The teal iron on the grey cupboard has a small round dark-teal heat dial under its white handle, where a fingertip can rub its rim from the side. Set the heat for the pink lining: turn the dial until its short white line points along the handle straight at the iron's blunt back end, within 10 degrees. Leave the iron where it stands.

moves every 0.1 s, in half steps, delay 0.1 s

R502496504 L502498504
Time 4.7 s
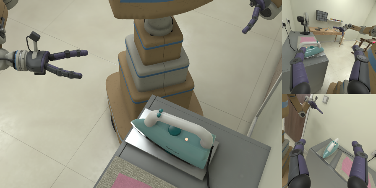C555 R459677397600507500503459409126t500426646i500574647e390664460 L573667441418508443443479579126t500575646i500426647e633709502

R502492504 L502494504e506494505
R502480504e503488497 L502482504e507482507
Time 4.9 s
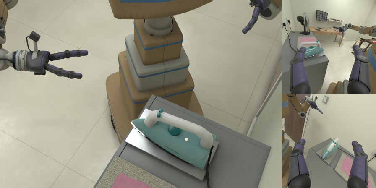C555 R459677397600507500503459409126t500426646i500574647e390664460 L573667441418508443443479579126t500575646i500426647e633709502

R500466506e503476494 L502466504e499470499
R500452506e504466493 L500452503e494458492
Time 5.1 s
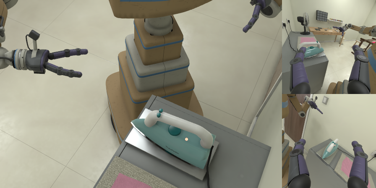C555 R459675397600507500503459409126t500426646i500574647e390663459 L573665441418508443443479579126t500575646i500426647e634707503

R502442504e504460493 L500442503e499448489
R502446504e503458494 L502444504e504448493
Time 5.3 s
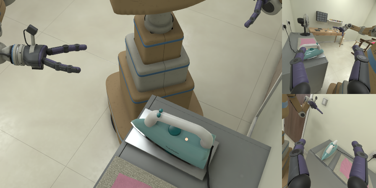C555 R459669397600507500503459409126t500426646i500574647e391660459 L573660441418508443443479580126t500575646i500426647e633703502

R502448504e501456496 L502444504497500500500e503450494
R502458504e503460497 L502454504e497460500
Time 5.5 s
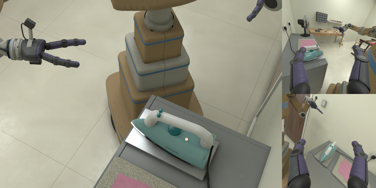C555 R459664397600507500503459409126t500426646i500574647e391656458 L573654441418508443443479579126t500575646i500426647e634697501

R502454504e503460497 L502454504e499458499
R502456504e503462497 L500456506e499458499
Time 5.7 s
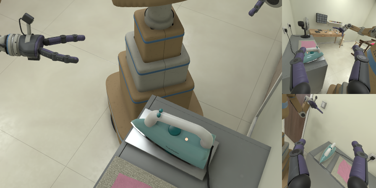C555 R459660397600507500503459409126t500426646i500574647e391651458 L573649441418507443443480580126t500575646i500426647e634693501

R502456504e503462497 L500454506499500499500e500456497
R503460505e504462496 L502458504e497460500
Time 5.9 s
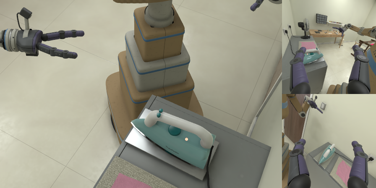C555 R459655397600507500503459409126t500426646i500574647e391647458 L573644442418507443443480580126t500575646i500426647e634688501

R502456507e504460496 L502456504e497458500
R500460506e504460496 L502460504e495460506
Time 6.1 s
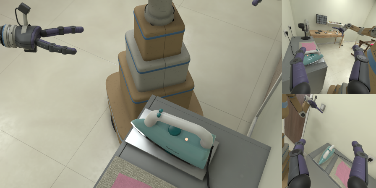C555 R459651397600507500503459409126t500426646i500574647e392643457 L573640442418507443443480580126t500575646i500426647e634684501

R502474504e505470494 L502472504e493472507
Re503486494
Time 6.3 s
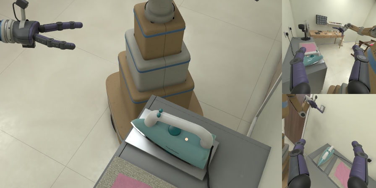C555 R459648397600507500503459409126t500426646i500574647e392639457 L573636442418507443443481580126t500575646i500426647e633680501

hold
hold
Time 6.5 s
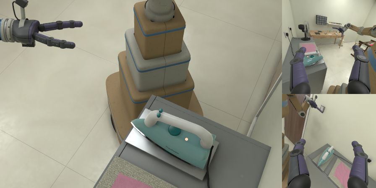C555 R459647397600507500503459409126t500426646i500574647e392638456 L573636442418507443443480580126t500575646i500426647e633678502

hold
hold
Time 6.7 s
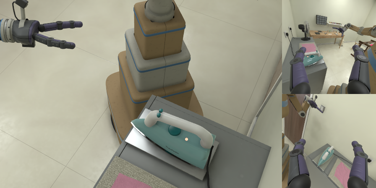C555 R459647397600507500503459409126t500426646i500574647e392638456 L573636442418507443443480580126t500575646i500426647e633678502

Rt500502501i500499500
Rt500518507i500488505
Rt500551510i500466510
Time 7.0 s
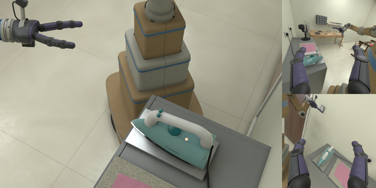C555 R459647397600507500503459409126t500426646i500573647e392638456 L573636442418507443443480580126t500575646i500426647e633678502

Rt500580501i500451509
Rt500593477i500453505
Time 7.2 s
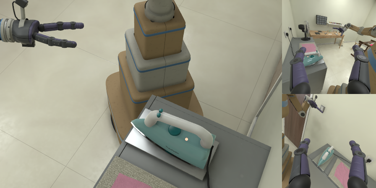C555 R459647397600507500503459409099t500447654i500562652e392638456 L573636442418507443443480580126t500575646i500426647e633678502

Rt500564475i500463500
Ri500479498
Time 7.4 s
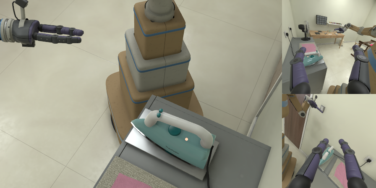C555 R459647397600507500503459409006t500507650i500530657e392638456 L573636442418507443443480580126t500575646i500426647e633678502

Rt500517488i500489499
Rt500508493i500477494
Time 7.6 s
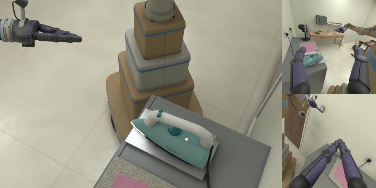C555 R459647397600507500503459409000t500523643i500533658e392638456 L573636442418507443443480580126t500575646i500426647e633678502

Rt500496499i500474481
Rt500484501i500478462
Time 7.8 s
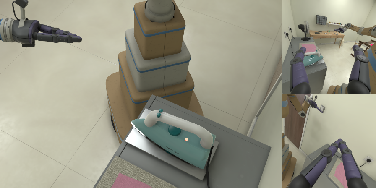C555 R459647397600507500503459409000t500523643i500532657e392638456 L573636442418507443443480580126t500575646i500426647e633678502

Rt500479502i500482457
Ri500485463
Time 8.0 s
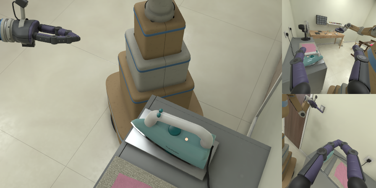C555 R459647397600507500503459409000t500519641i500527648e392638456 L573636442418507443443480580126t500575646i500426647e633678502

Rt500493500i500493478
Rt500495500i500502494
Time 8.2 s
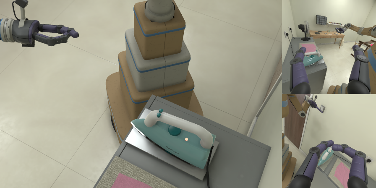C555 R459647397600507500503459409000t500503645i500512617e392638456 L573636442418507443443480580126t500575646i500426647e633678502

Ri500501497
R509502502497500503500t500497502
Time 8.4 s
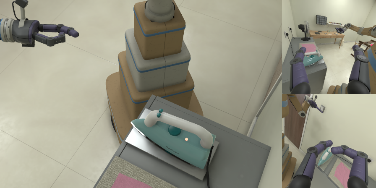C555 R459647397600507500503459409000t500502644i500513611e392638456 L573636442418507443443480580126t500575646i500426647e633678502

R528522498488502511500t500500501i500499498
R549542493477502520500i500499499
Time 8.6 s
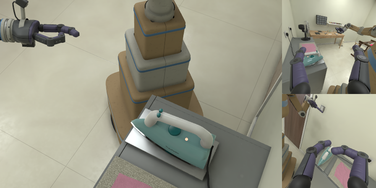C555 R459648397600508500503459409000t500498645i500513610e392638456 L573636442418507443443480580126t500575646i500426647e633678502

R565558491470502527500
R572566489465502530500
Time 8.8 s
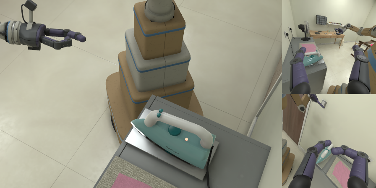C555 R464652396599514499506452412000t500499645i500513609e393640456 L573636442418507443443480580126t500575646i500426647e633678502

R576570487465502530500t500501501i500499499
R576568487465502530500
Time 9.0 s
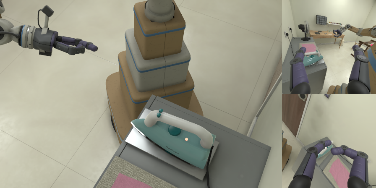C555 R472660394597524497511443419000t500499645i500512609e394642455 L573636442418507443443480580126t500575646i500426647e633678502

R576570490462502530500
R579572493461502532500
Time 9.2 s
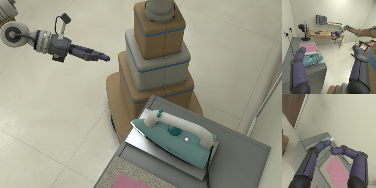C555 R479668393594534493518435426000t500500646i500512608e397645452 L573636442418507443443480580126t500575646i500426647e633678502

R579570496462502533500
R581572497461502535500
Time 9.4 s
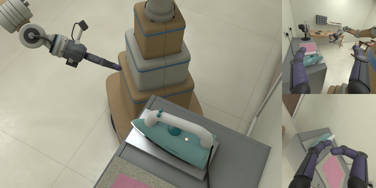C555 R487676391590542488525428435000t500500646i500512608e399649450 L573636442418507443443480580126t500575646i500426647e633678502

R581572500459502536500
R582572501460502539500
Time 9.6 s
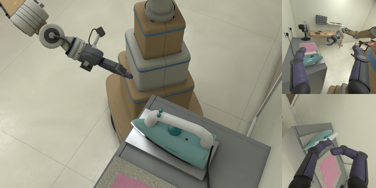C555 R495684390584550481533423445000t500500646i500511608e404653447 L573636442418507443443480580126t500575646i500426647e633678502

R582570504458502543500
R581566503457502548500
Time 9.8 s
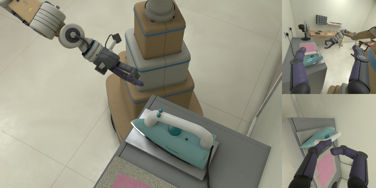C555 R503692390577558473544422456000t500500646i500511608e409659444 L573636442418507443443480580126t500575646i500426647e633678502

R574554502459504552500
R566546498460504553500
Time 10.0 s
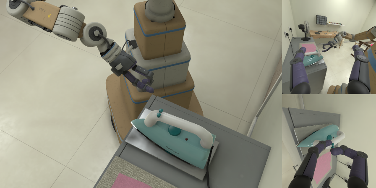C555 R512699389567565464556424467000t500500646i500511608e418664441 L573636442418507443443480580126t500575646i500426647e633678502

R559534494465504554500
R553528491468504560500
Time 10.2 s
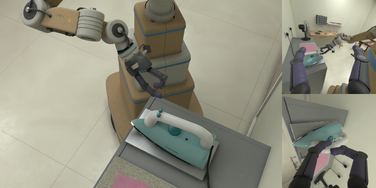C555 R518705389554570454569432477000t500500646i500511608e429668437 L573636442418507443443480580126t500575646i500426647e633678502

R549516485471506562500
R546502479476506559500e679526510
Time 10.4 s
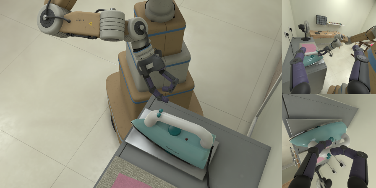C555 R523708387539574445582445483000t500500646i500511608e442669432 L573636442418507443443480580126t500575646i500426647e633678502

R536496481483506555500e660540552
R524500492492508554500e626520543
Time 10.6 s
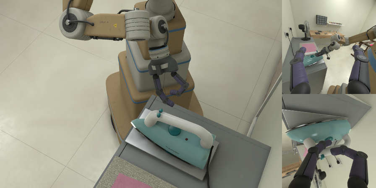C555 R528708384522575438591461486000t500500646i500511608e460671431 L573636442418507443443480580126t500575646i500426647e633678502

R517496493496510550500e594486518
R514490494497510545500e574468499
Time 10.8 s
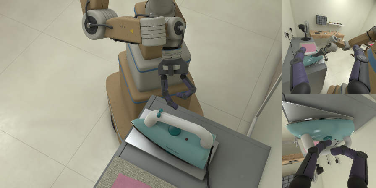C555 R531709383506576435596479484000t500500646i500511608e473674437 L573636442418507443443480580126t500575646i500426647e633678502

R507490495497506530500
hold
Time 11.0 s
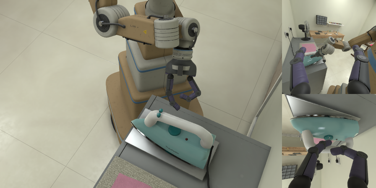C555 R532708382492576435598495481000t500500646i500511608e481671437 L573636442418507443443480580126t500575646i500426647e633678502

hold
R496498504500500500500
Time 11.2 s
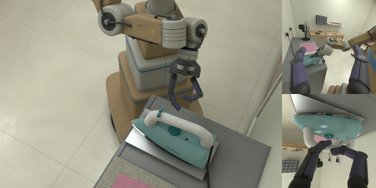C555 R532708381487575435598500480000t500500646i500511608e483670437 L573636442418507443443480580126t500575646i500426647e633678502

hold
R496500499500502500500
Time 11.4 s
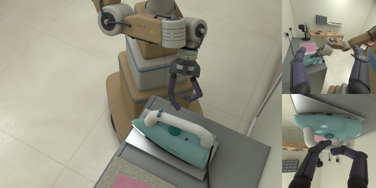C555 R532708381487575435598500480000t500500646i500511608e483670437 L573636442418507443443480580126t500575646i500426647e633678502

R487510488500506500500
R478518477500508500500
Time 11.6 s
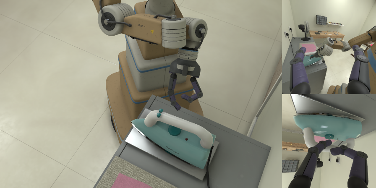C555 R532708381486575435598500480000t500500646i500511608e484670437 L573636442418507443443480580126t500575646i500426647e633678502

R475520474497510500500
R478520477499508499500
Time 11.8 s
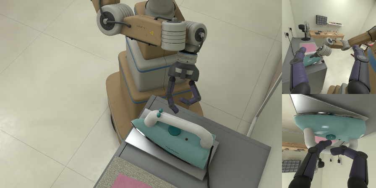C555 R530710379484575435597500477000t500500646i500511608e482668435 L573636442418507443443480580126t500575646i500426647e633678502

R488520481500504500500
R493518483500502500500
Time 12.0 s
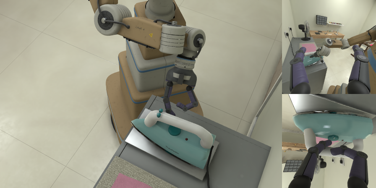C555 R528713376482574435596500473000t500500646i500511608e481667433 L573636442418507443443480580126t500575646i500426647e633678502

R497516492
R500512497
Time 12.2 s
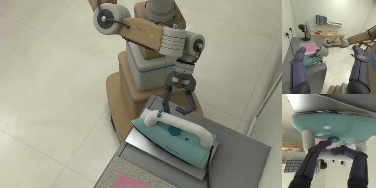C555 R528715374481574435596501472000t500500646i500511608e481664431 L573636442418507443443480580126t500575646i500426647e633678502

R504504501
R506502503
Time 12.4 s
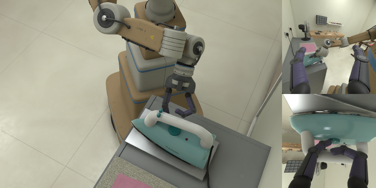C555 R528716373481574435596501472000t500499646i500511608e481664431 L573636442418507443443480580126t500575646i500426647e633678502

R510502501
R508502500t500502499
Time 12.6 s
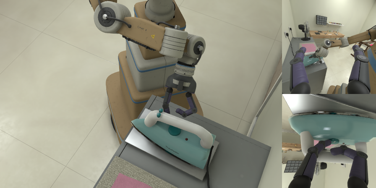C555 R528717374481574435596501472000t500499647i500511608e482663431 L573636442418507443443480580126t500575646i500426647e633678502

R510502498
R508500497t500503499
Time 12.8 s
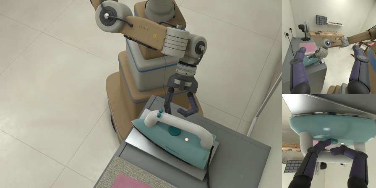C555 R530717374481574435596501472000t500499647i500511608e483663431 L573636442418507443443480580126t500575646i500426647e633678502

R507500495
R505498494t500499501
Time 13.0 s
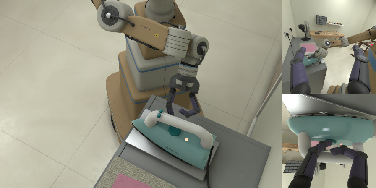C555 R531717374481574435596500472000t500502645i500511608e484662431 L573636442418507443443480580126t500575646i500426647e633678502

R504498496t500497502
R504498496t500496503
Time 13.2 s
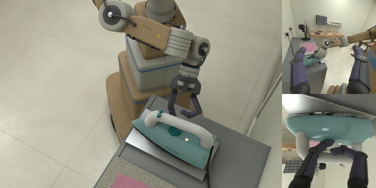C555 R532717373481574435596500472000t500504644i500511608e485661430 L573636442418507443443480580126t500575646i500426647e633678502

R503498494t500495503
R500498494
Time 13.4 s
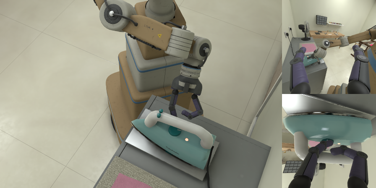C555 R533717372481574435596500472000t500504644i500511608e486660430 L573636442418507443443480580126t500575646i500426647e633678502

R498498496t500494503
Rt500493503
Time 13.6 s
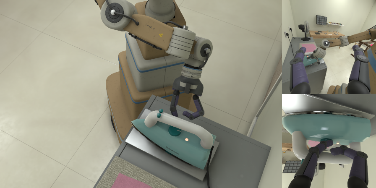C555 R533717372481574435596500472000t500503645i500511608e486659430 L573636442418507443443480580126t500575646i500426647e633678502

hold
Rt500493504
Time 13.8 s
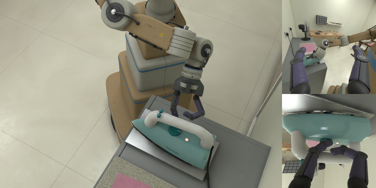C555 R534717371481574435596500472000t500503645i500511608e487659430 L573636442418507443443480580126t500575646i500426647e633678502

Rt500493504
R492500500t500493504
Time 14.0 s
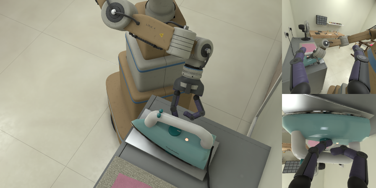C555 R534717371481574435596500472000t500502645i500511608e487659430 L573636442418507443443480580126t500575646i500426647e633678502

R493498502t500492504
R497488506
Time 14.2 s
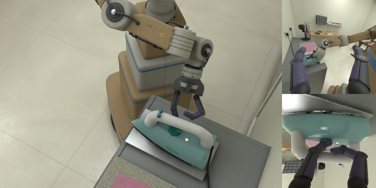C555 R534717371482574435596500473000t500502646i500511608e487659430 L573636442418507443443480580126t500575646i500426647e633678502

R504478514500498500500t500492503
R510472531501492499500t500494502
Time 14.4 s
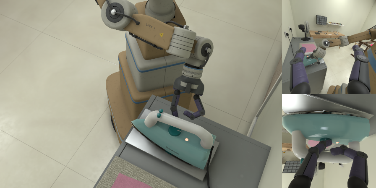C555 R534716372481574435596500473000t500499647i500511608e487659430 L573636442418507443443480580126t500575646i500426647e633678502

R511464550503484500500t500501499
R502458569503476500500t500505498
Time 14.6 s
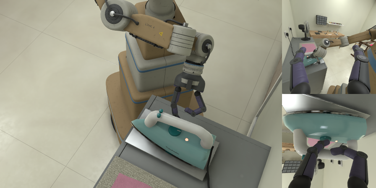C555 R535713374483574435597500475001t500494649i500511608e486661431 L573636442418507443443480580126t500575646i500426647e633678502

R490456580503470500500t500506498e480586568
R478458582501468501500t500504498e475592588
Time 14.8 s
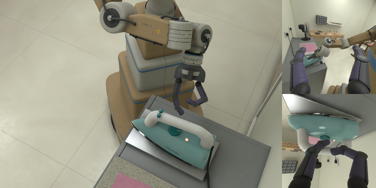C555 R536709381489575435599500483000t500496648i500511608e485667435 L573636442418507443443480580126t500575646i500426647e633678502

R469464574501470501500e479576586
R468474557501478501500e481552566
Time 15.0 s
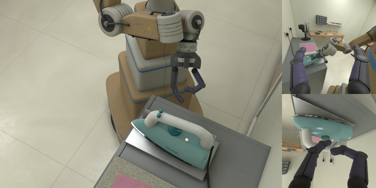C555 R535705389497576435600499495000t500500647i500511608e482677444 L573636442418507443443480580126t500575646i500426647e633678502

R475484537500486503500e484530542
R485492519
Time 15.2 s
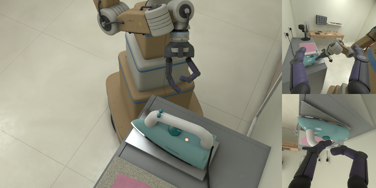C555 R532702395503577436600499504000t500500646i500511608e480683452 L573636442418507443443480580126t500575646i500426647e633678502

hold
hold
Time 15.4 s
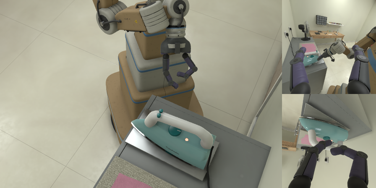C555 R530702397504577436600500507000t500500646i500511608e479685455 L573636442418507443443480580126t500575646i500426647e633678502

hold
hold
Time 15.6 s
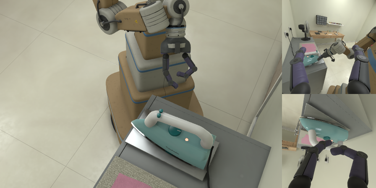C555 R530702397504576436600501507000t500500646i500511608e479685455 L573636442418507443443480580126t500575646i500426647e633678502

hold
R496494502
R495494503
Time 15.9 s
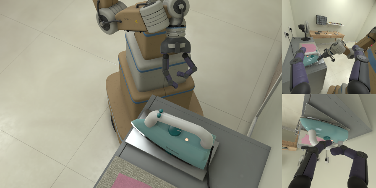C555 R530702398504576436600501507000t500500646i500511608e479685455 L573636442418507443443480580126t500575646i500426647e633678502

hold
hold
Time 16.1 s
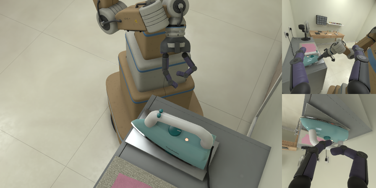C555 R530701398504576436600501507000t500500646i500511608e479685455 L573636442418507443443480580126t500575646i500426647e633678502

hold
hold
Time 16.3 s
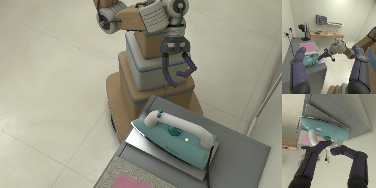C555 R530701398504576436600501507000t500500646i500511608e479685456 L573636442418507443443480580126t500575646i500426647e633678502

hold
hold
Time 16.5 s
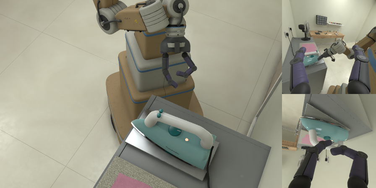C555 R530701398504576436600501507000t500500646i500511608e479685456 L573636442418507443443480580126t500575646i500426647e633678502

hold
hold
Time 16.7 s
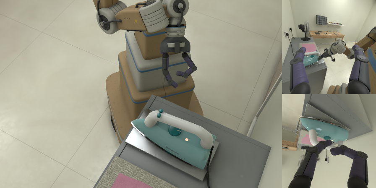C555 R530701398504576436600501507000t500500646i500511608e479685456 L573636442418507443443480580126t500575646i500426647e633678502

hold
hold
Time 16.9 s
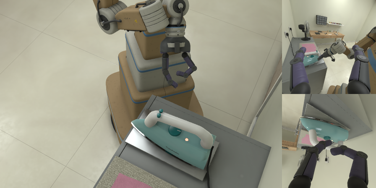C555 R530701398504576436600501507000t500500646i500511608e479685456 L573636442418507443443480580126t500575646i500426647e633678502

done
